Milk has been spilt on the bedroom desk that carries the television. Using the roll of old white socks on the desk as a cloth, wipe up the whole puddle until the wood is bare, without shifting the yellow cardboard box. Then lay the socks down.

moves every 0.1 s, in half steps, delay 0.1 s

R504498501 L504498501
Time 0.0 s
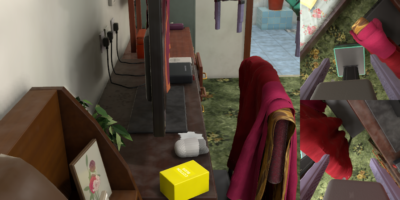C523 R566575589500600500429500571080e618534639 L605575495501600500430500571080e678528484

R502500500
R496504499496504499500
R487514495492510498500e485518503
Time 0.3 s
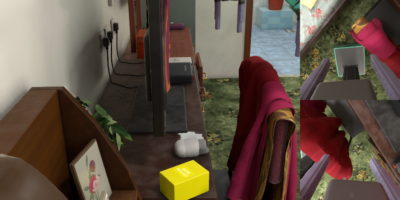C523 R565575589500600500430500571080e618534639 L605575495501600500430500571080e678528484

R477524491486516497500e476532505
R466536487483520494500e467542503
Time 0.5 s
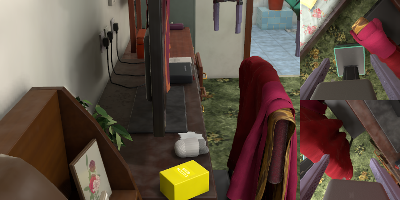C523 R564577589501600497432503573080e617536639 L605575495501600500430500571080e678528484

R457548481479524492500e463552503
R453562472478530489500e454558495
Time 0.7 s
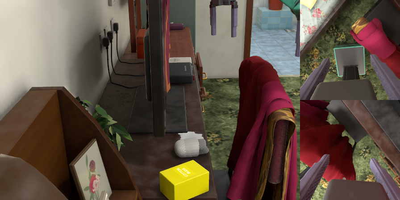C523 R559582587504599488440512579080e611543640 L605575495501600500430500571080e678528484

R450576457480532486500e446568485
R450586443485532485500e440572473
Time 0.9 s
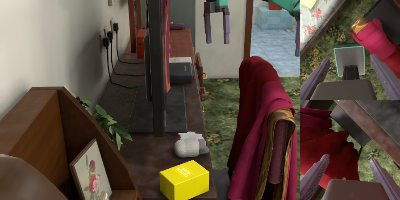C523 R553590584507598479450521584080e606550638 L605575495501600500430500571080e678528484

R454596427489530485500e440570463
R459602412493530486500
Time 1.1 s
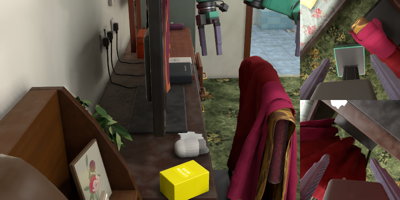C523 R549597579510596474459527587080e602555637 L605575495501600500430500571080e678528484

R466602397498526487500
R474598387506522491500e442552417 Le498502502
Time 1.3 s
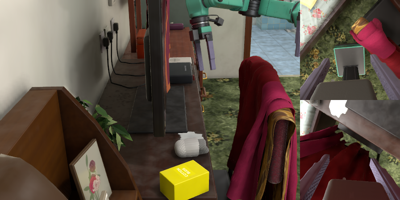C523 R544609569513595470471532590080e596562631 L605575495501600500430500571080e678528484

R481590382513520499500e448534408
R482572380517516508500e457520401
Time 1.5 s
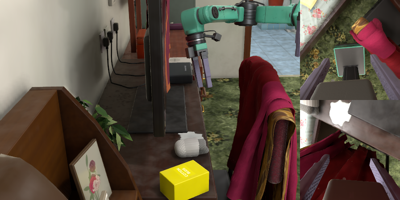C523 R541620557516594471480532593080e589568622 L605575495501600500430500571080e678528484

R487560385518512514500e466516397
R484542390518510522500e476504397
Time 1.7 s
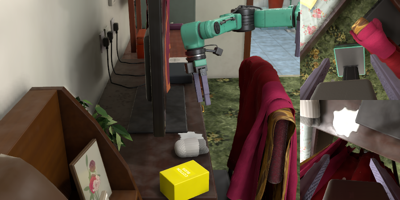C523 R539629544513596477485525596080e584570611 L605575495501600500430500571080e678528484

R482526400517508528500e484492401
R477508412514504531500e492482411 L504500501
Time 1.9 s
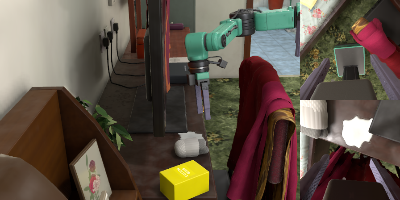C523 R537634532506598483487517598080e581571600 L605575495501600500430500571080e678527484

R475492421511502535500e497480418
R475480432509502535500e505480434
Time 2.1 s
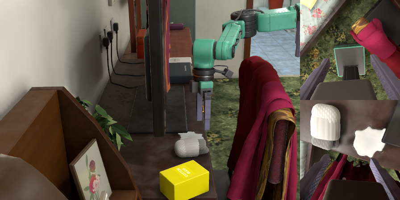C523 R534636522495599489487510599080e581569590 L605575495501600500430500571080e678528484

R477474444506502532500e504482440
R481474455503502525500e506482452
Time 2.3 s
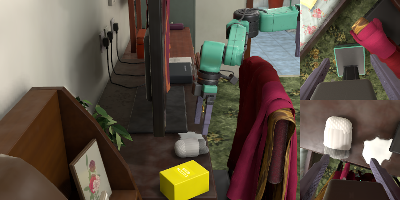C523 R530633513480598494487503599080e581566580 L605575495501600500430500571080e678527484

R486478469502500519500
R493484482502500513500
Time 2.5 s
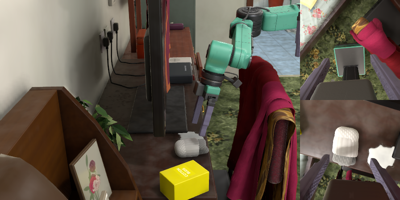C523 R528631509472596496487501599080e582564576 L605575495501600500430500571080e678528484

hold
hold
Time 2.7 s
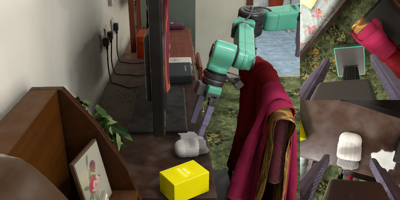C523 R527630507468595496487500599080e582564575 L605575494501600500430500571080e678528484

hold
R502498500
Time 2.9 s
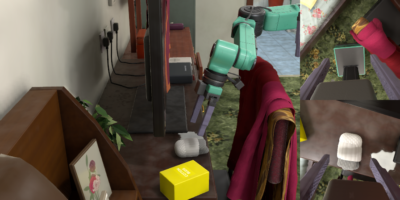C523 R527630507468595496487500599080e582564575 L605575495501600500430500571080e678528484

R502500500
R496512497
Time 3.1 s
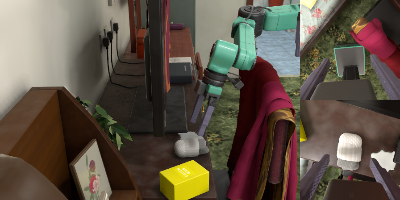C523 R527630507468595496487500599080e582564575 L605575495501600500430500571080e678528484

R490526498
R484542497
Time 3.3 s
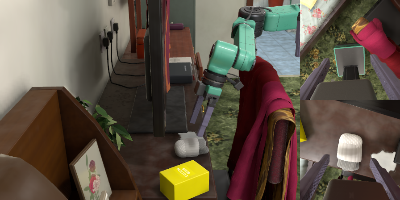C523 R526632507468595496487500599080e583566573 L605575495501600500430500571080e678528484

R480554496
R482552498
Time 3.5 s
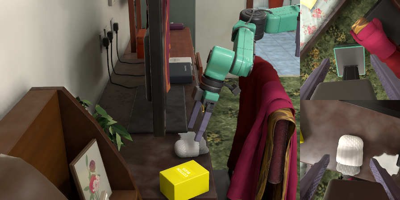C523 R525635507468595496487500599080e583567572 L605575495501600500430500571080e678528484

R488540500
R494524499
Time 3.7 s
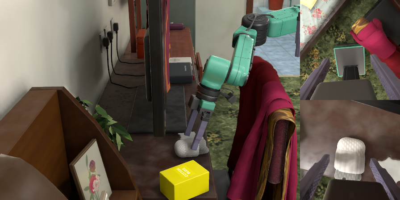C523 R522642506468595496487500599080e584571568 L605575495501600500430500571080e678528484

R498512500
hold
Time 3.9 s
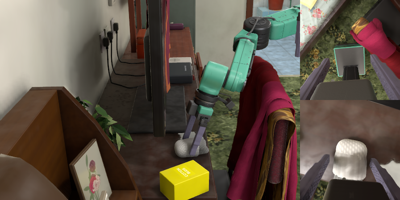C523 R521645506468595496487500599080e586573566 L605575495501600500430500571080e678528484

hold
R504498501500498502460
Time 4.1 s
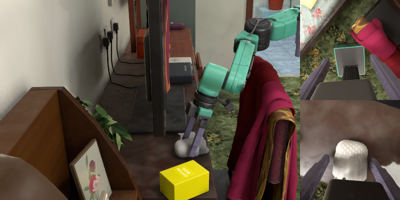C523 R521646506468595496487500599080e586573566 L605575495501600500430500571080e678528484

R504498501500498500460
R504498503500500500460
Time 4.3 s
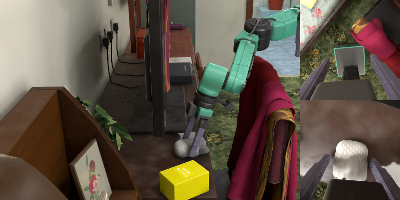C523 R521646506468595496487500599080e586573566 L605575495501600500430500571080e678528484

R504498501500500500490
R504498503500500500490
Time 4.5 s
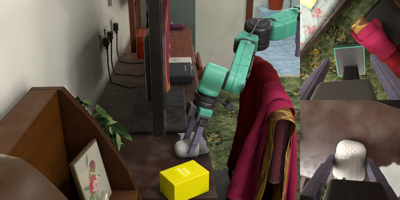C523 R521646506468595496487500599054e586573566 L605575495501600500430500571080e678528484

R504498501500500500490
R504498501500500500490
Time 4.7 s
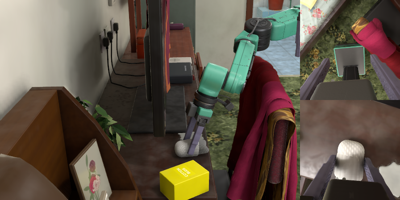C523 R521646506468595496487500599055e586573566 L605575495501600500430500571080e678528484

R504498501500500500490
R504498503500500500490
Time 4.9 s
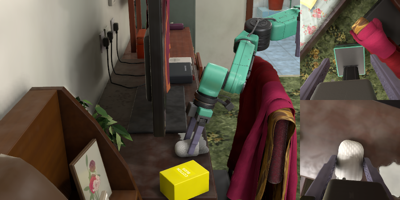C523 R521646506468595496487500599050e586573566 L605575495501600500430500571080e678528484

R504498503500500502490
R504498503500500502490
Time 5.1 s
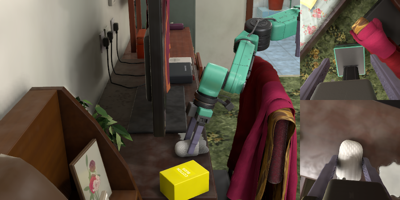C523 R521646506468595496487500599047e586573566 L605575495501600500430500571080e678528484

R504498503500500500490
R504498501500500500490
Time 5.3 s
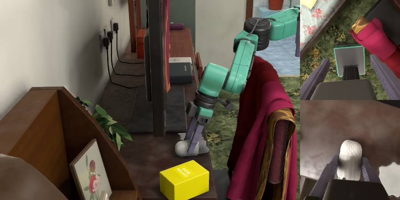C523 R521646506468595495487500599043e586573567 L605575495501600500430500571080e678528484

R504498501500500500490
R504498501500500500490
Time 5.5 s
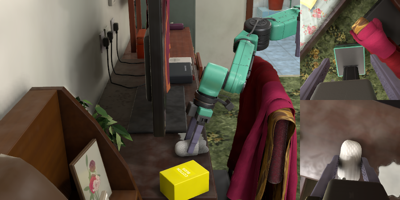C523 R521646506468595495487500599041e586573566 L605575495501600500430500571080e678528484

hold
R504496501500496500500
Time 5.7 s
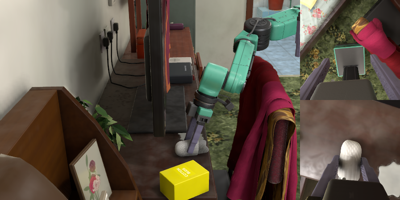C523 R521646506468595496487500599041e586573566 L605575495501600500430500571080e678528484

R504490501500486500500
R504484501500472500500e492488519
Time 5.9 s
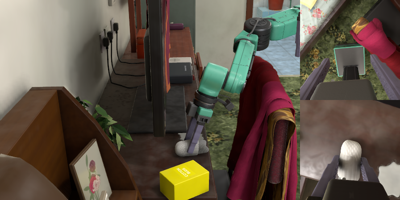C523 R521646506468595495486500599041e585573567 L605575495501600500430500571080e678528484

R505478505500460500500e488482530
R512474511500452500500
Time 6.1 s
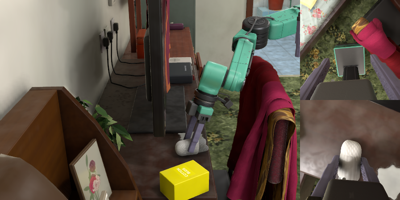C523 R521644506469595491472500596041e583571571 L605575494501600500430500571080e678528484

R518478520500450500500
R521484529500450500500
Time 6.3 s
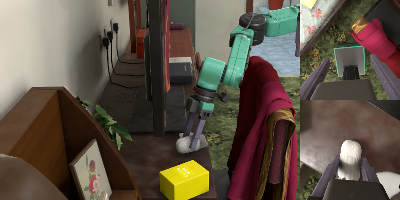C523 R522642507471595485454500589041e582569578 L605575495501600500430500571080e678528484

R524492533500450500500
R525498536500450500500
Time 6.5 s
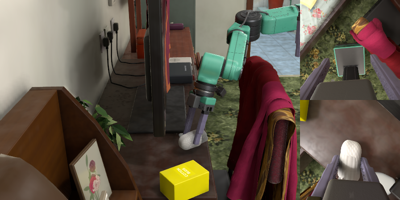C523 R524640511474594480438500579041e581569586 L605575495501600500430500571080e678528484

R527502538500450500500
R527502538500450498500
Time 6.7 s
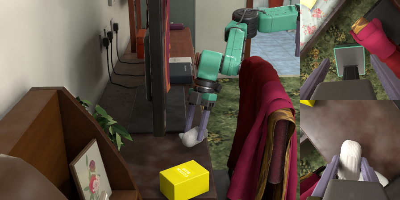C523 R526641514477594476428500569041e580569589 L605575495501600500430500571080e678528484

R527502536500448498500
R524500532500448500500e504494531
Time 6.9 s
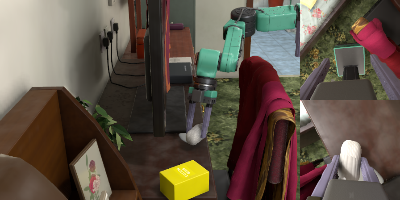C523 R529641518482594472416500554041e581569595 L605575495501600500430500571080e678528484

R521500527500450500500e502494519
R518500522502454500500e503498513
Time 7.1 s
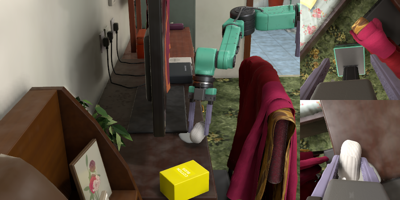C523 R531641521488594469407500536041e581568599 L605575495501600500430500571080e678528484

R515500517502464500500e501500504
R510498510500476500500
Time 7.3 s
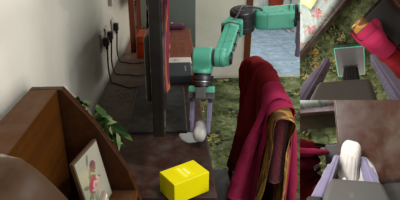C523 R533642524495595468401500516041e581568602 L605575495501600500430500571080e678528484

hold
R504498503
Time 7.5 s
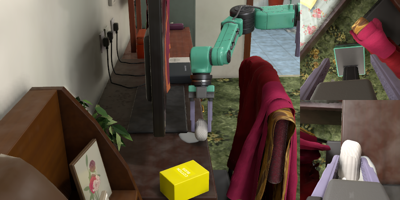C523 R534642525497594467400500509041e582568602 L605575495501600500430500571080e678528484

hold
hold
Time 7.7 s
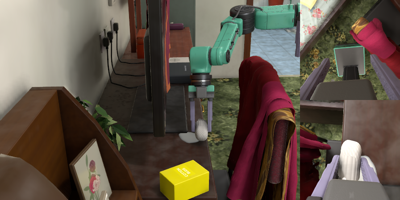C523 R534642525497594467400500509041e582568602 L605575495501600500430500571080e678528484

hold
hold
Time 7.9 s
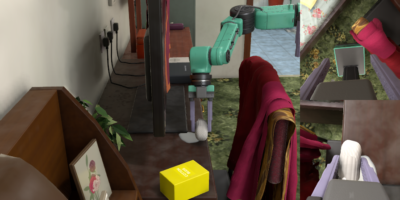C523 R534642525497594467400500509041e582568602 L605575495501600500430500571080e678528484

R506496501
hold
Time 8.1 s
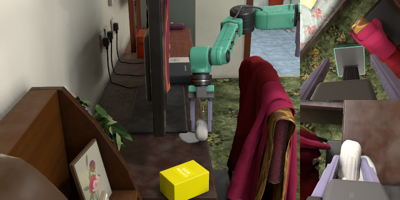C523 R534642525497594467400500509041e582568602 L605575495501600500430500571080e678528484

R504496501
hold
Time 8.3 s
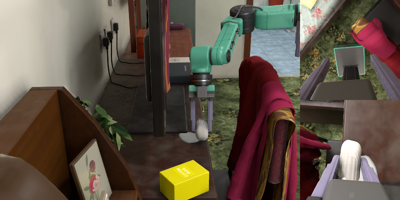C523 R534642525497594467400500509041e582568602 L605575495501600500430500571080e678528484

hold
R505506505
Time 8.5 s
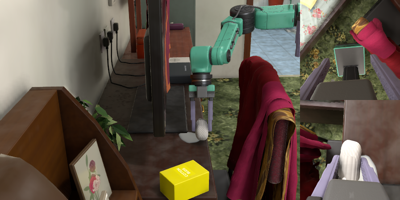C523 R534642525497594467400500509041e582568602 L605575495501600500430500571080e678528484

R508516512
R507520518
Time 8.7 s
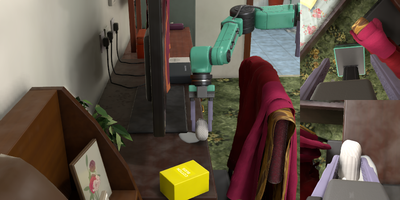C523 R534642526497594467400500509041e582568602 L605575495501600500430500571080e678528484

R506518522
R504510531
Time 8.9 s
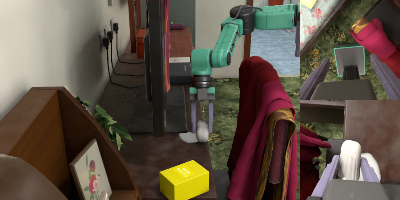C523 R535645528497594467400500509041e582569605 L605575495501600500430500571080e678528484

R504502540
R503502546
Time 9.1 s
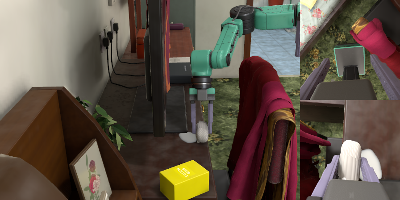C523 R535646532497594467400500509041e583569608 L605575495501600500430500571080e678528484

R497502544
R485502534501500494500
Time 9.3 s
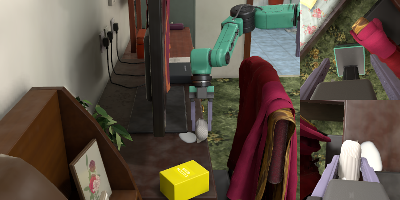C523 R535646535497594467400500509041e584568610 L605575495501600500430500571080e678528484

R473502521500500488500
R471500510499500485500
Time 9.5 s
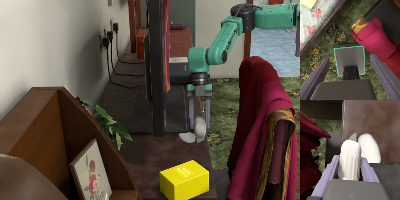C523 R534646539499595467400502509041e584568611 L605575495501600500430500571080e678528484

R475500503499502484500
R486500497498508489500
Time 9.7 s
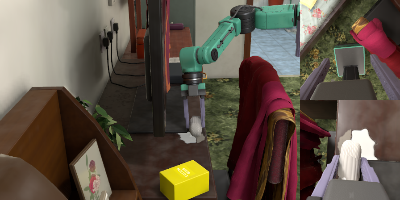C523 R529646540506594467401509509041e582569604 L605575495501600500430500571080e678528484

R496500491500516498500
R496500489500526502500
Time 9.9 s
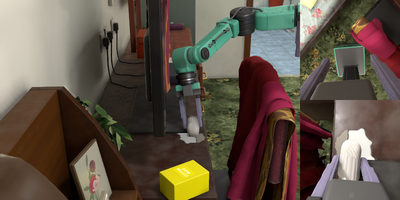C523 R529646540509594466402514511041e582570603 L605575495501600500430500571080e678528484

R494500489500532500500
R494500491500536500500
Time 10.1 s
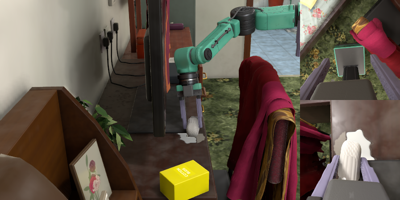C523 R529646539504594465404513523040e582569604 L605575495500600500430500571080e678528484

R491500492500538502500
R491500494500538502500e499492506
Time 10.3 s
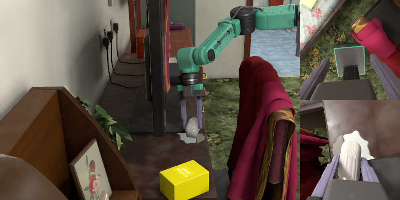C523 R528646538500594466408513536040e583569606 L605575495501600500430500571080e677528484

R491500496500538500500
R491500496500538500500
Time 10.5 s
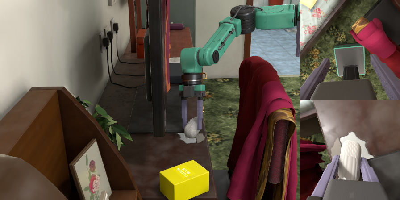C523 R528646537495594466414513549040e583568607 L605575495501600500430500571080e677528484

R489500496500538502500
R488500498500536502500
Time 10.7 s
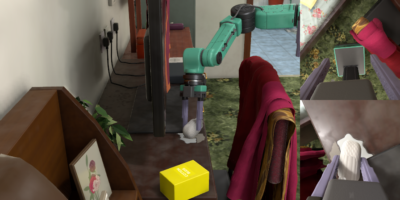C523 R527646536490594467422513561040e583568608 L605575495501600500430500571080e677528484

R488500500500536500500
R487500501500538500500
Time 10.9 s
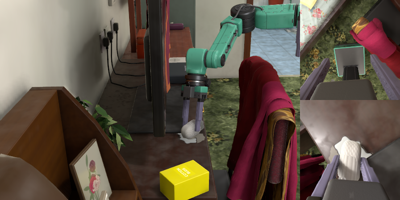C523 R526646536486594468430513571040e583568608 L605575495501600500430500571080e677528484

R487500501500538502500
R487500503500538502500
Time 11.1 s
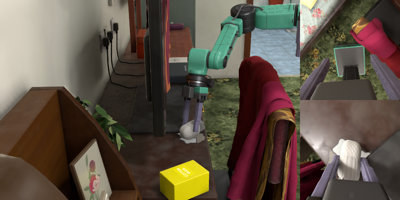C523 R525646535482594471441514580040e583568607 L605575494501600500430500571080e677528484

R487500503500538500500
R487500505500538500500
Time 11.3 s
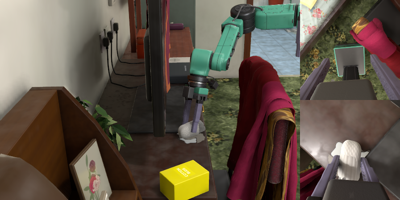C523 R524646535478594473453514587040e583569607 L605575494501600500430500571080e677528484

R488500508500538502500
R488500508502538502500
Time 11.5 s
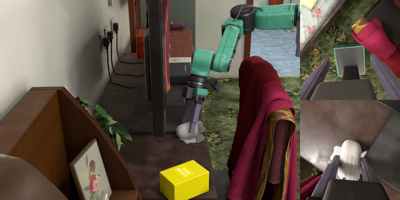C523 R523646535476594475462514592040e583569606 L605575494501600500430500571080e677528484

R488502510502538502500
R489500512500536502500e497494487
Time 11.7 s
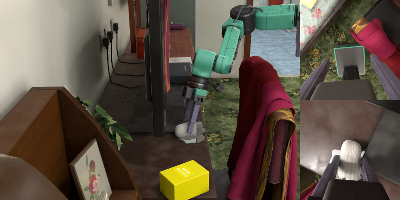C523 R522646535472594479476514596040e582569606 L605575494501600500430500571080e677528484

R489500512502536500500e496496481
R491500513502530500500
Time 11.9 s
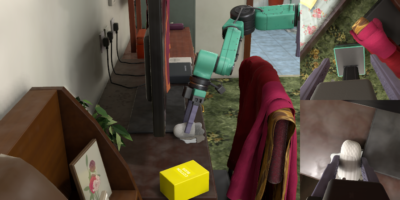C523 R521646536469594483492515599040e582568603 L605575494501600500430500571080e678527484

R494502511502522500500
R492502511502512500500
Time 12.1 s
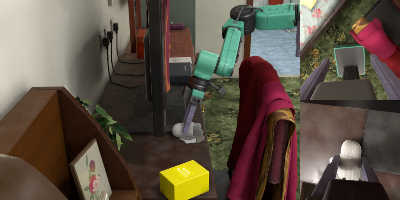C523 R520646536468594487502515599040e582569602 L605575494501600500430500571080e678528484

R488502508504504501500
R492502498510502500500
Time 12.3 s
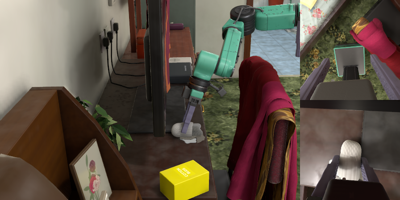C523 R519646536467594488505515599040e582569601 L605575494501600500430500571080e678528484

R501502486518500500500
R509502467520500500500
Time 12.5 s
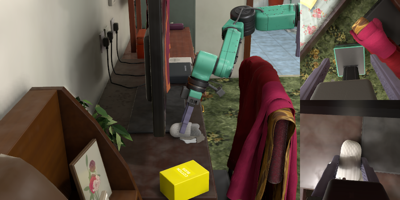C523 R519646536467594493506509599040e581569596 L605575495501600500430500571080e678528484

R515502456516500499500
R518502453 L503500496
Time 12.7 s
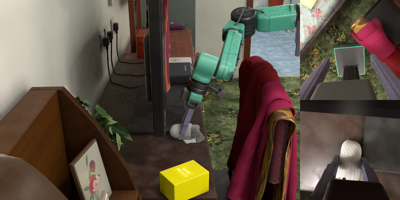C523 R519646532467595500506502600041e581569589 L605575495501600500430501571080e677528484

R518500453
R519494459500504500500
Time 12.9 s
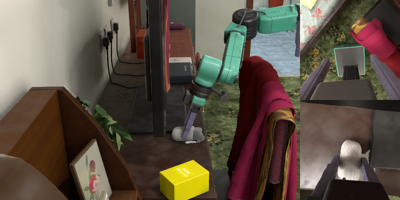C523 R521646527467595502506500600041e581570585 L605575494501600500430500571080e678528484

R517482465500512500500
R517470467500516500500
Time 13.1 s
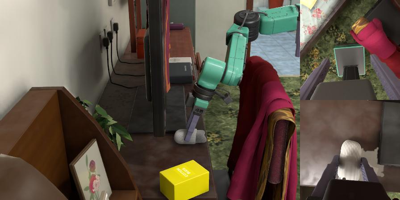C523 R523645523468595503508500600041e581570581 L605575495501600500430500571080e678528484

R517466469500516500500
R513472476500514500500 L506498499
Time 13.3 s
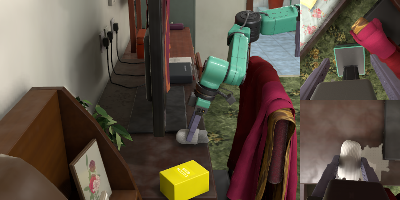C523 R523643520468595504513500599041e581569580 L605575495501600500430501571080e678528484

R509480486500510502500
R506488493
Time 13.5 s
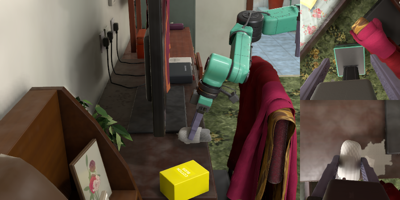C523 R525640517469595506519500598041e582569576 L605575495501600500430500571080e678528484

R502494498500502500500
R502498500
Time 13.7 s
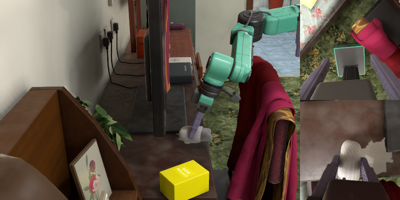C523 R525639516468594507521500598041e582568575 L605575495501600500430500571080e678528484

hold
R502498498
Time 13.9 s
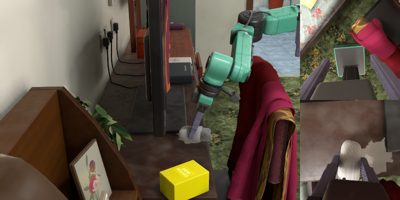C523 R525639516468595507521500598041e582568575 L605575495501600500430500571080e678528484

R493504493500498500500
R485512485500496500500
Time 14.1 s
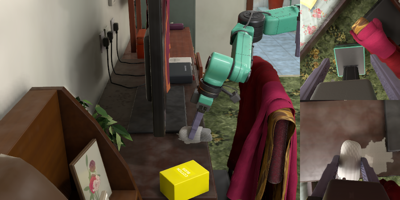C523 R525639516468595507521500598041e583569573 L605575495501600500430500571080e678528484

R485520483500492502500
R491526486500490502500
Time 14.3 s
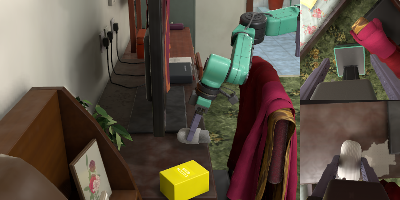C523 R522641514469595506519500598041e584571569 L605575495501600500430500571080e678528484

R495518493
R500510500500496500500
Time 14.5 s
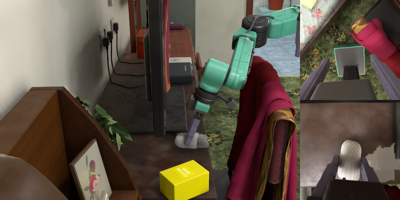C523 R521645512468595506516500599041e585572567 L605575494501600500430500571080e678528484

hold
hold
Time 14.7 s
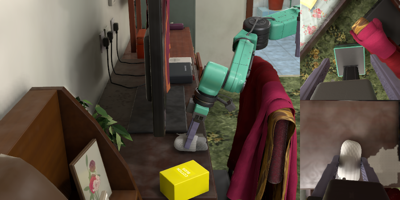C523 R521646512468595505515500599041e585573567 L605575495501600500430500571080e678528484

hold
hold
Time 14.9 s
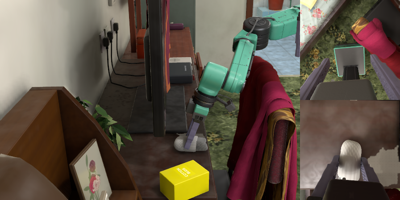C523 R521646512468595505515500599041e585573567 L605575495501600500430500571080e678528484

hold
hold
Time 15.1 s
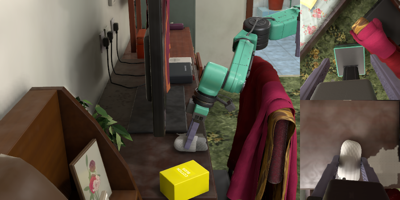C523 R521646512468595505515500599041e585573567 L605575495501600500430500571080e678528484

R505496503e500494498
hold
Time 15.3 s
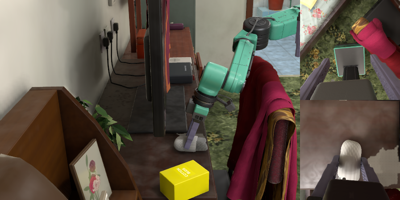C523 R521646512468595505515500599041e585573567 L605575495501600500430500571080e678528484

hold
R504498501
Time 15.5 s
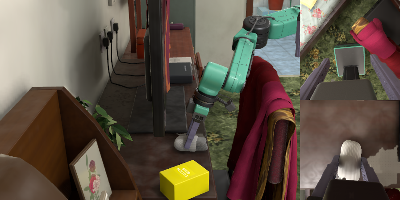C523 R521645512468595505515500599041e585572568 L605575495501600500430500571080e678528484

hold
R504498501500500500539
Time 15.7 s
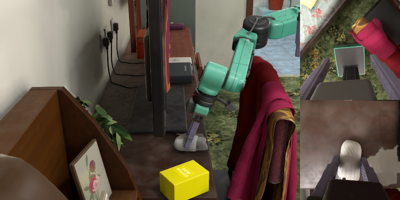C523 R521645513468595505515500599041e585572568 L605575495501600500430500571080e678528484

hold
hold
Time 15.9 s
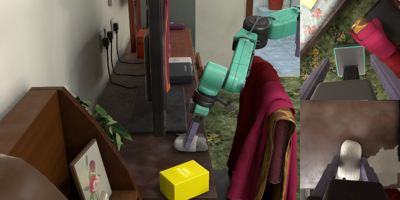C523 R521646512468595505515500599068e585572567 L605575495501600500430500571080e678528484

hold
R506490501
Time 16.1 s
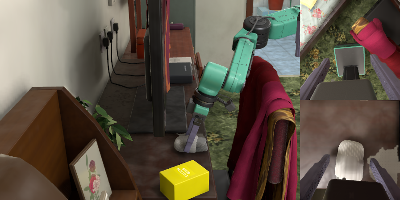C523 R521646512468595505515500599080e585572567 L605575495501600500430500571080e678528484

R512474500
R516454499
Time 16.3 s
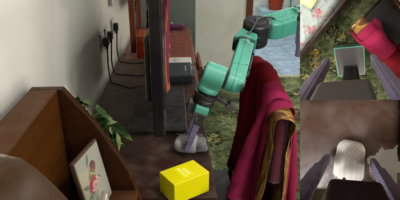C523 R521644512468595505515500599080e584571569 L605575495501600500430500571080e678528484

R519436498
R521426498
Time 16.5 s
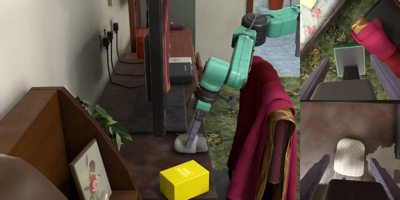C523 R522641512468595505515500599080e584569570 L605575495501600500430500571080e678528484

R520422500
R516428499500500500500e499466506
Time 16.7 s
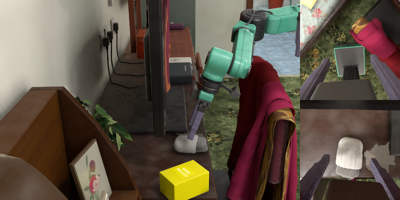C523 R524633512468595505515500599080e583566572 L605575495501600500430500571080e678528484

R512442500
R508464500
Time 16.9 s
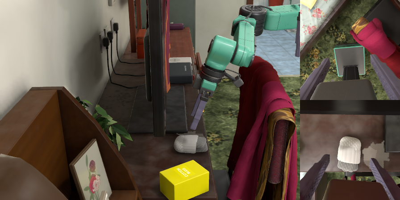C523 R526623512468595504514500599080e582561574 L605575495501600500430500571080e678528484

R506484501
hold
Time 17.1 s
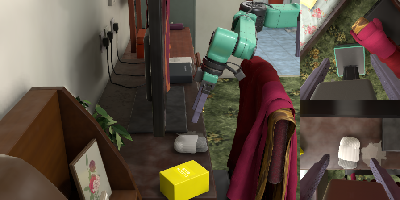C523 R527621512468595505515500599080e582560575 L605575495501600500430500571080e678528484

hold
hold
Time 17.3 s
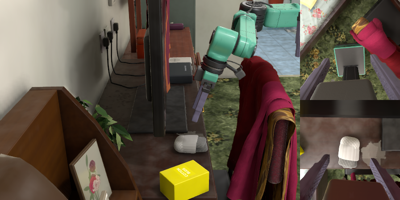C523 R527620512468595505515500599080e582560575 L605575495501600500430500571080e678528484

hold
hold
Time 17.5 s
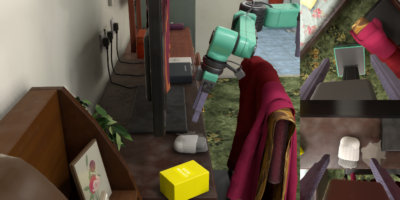C523 R527620512468595505515500599080e582560575 L605575495501600500430500571080e678528484

hold
hold
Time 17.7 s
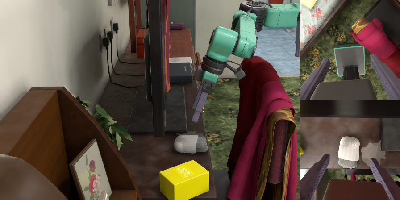C523 R527620512468595505515500599080e582560575 L605575495501600500430500571080e678528484

hold
hold
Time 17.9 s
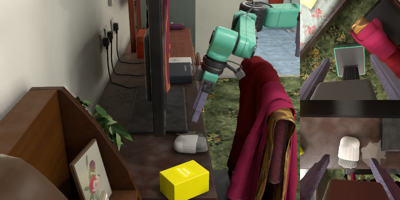C523 R527620512468595505515500599080e582560575 L605575495501600500430500571080e678528484

hold
hold
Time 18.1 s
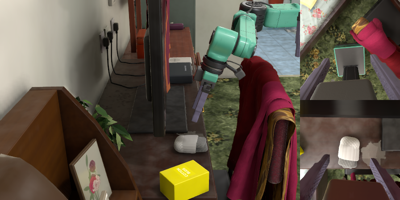C523 R527620512468595505515500599080e582560575 L605575495501600500430500571080e678528484

hold
hold
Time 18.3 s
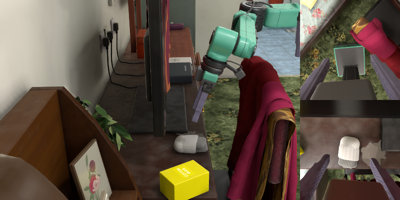C523 R527620512468595505515500599080e582560575 L605575495501600500430500571080e678528484

hold
hold
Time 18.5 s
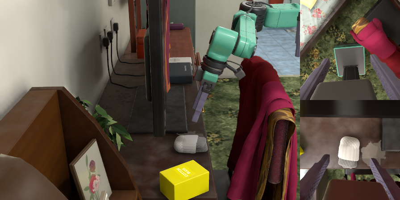C523 R527620512468595505515500599080e582560575 L605575495501600500430500571080e678528484

hold
hold
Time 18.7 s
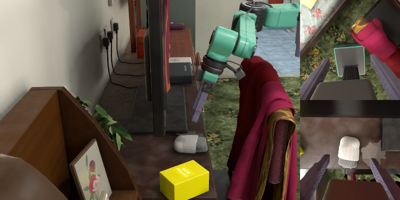C523 R527620512468595505515500599080e582560575 L605575495501600500430500571080e678528484

done
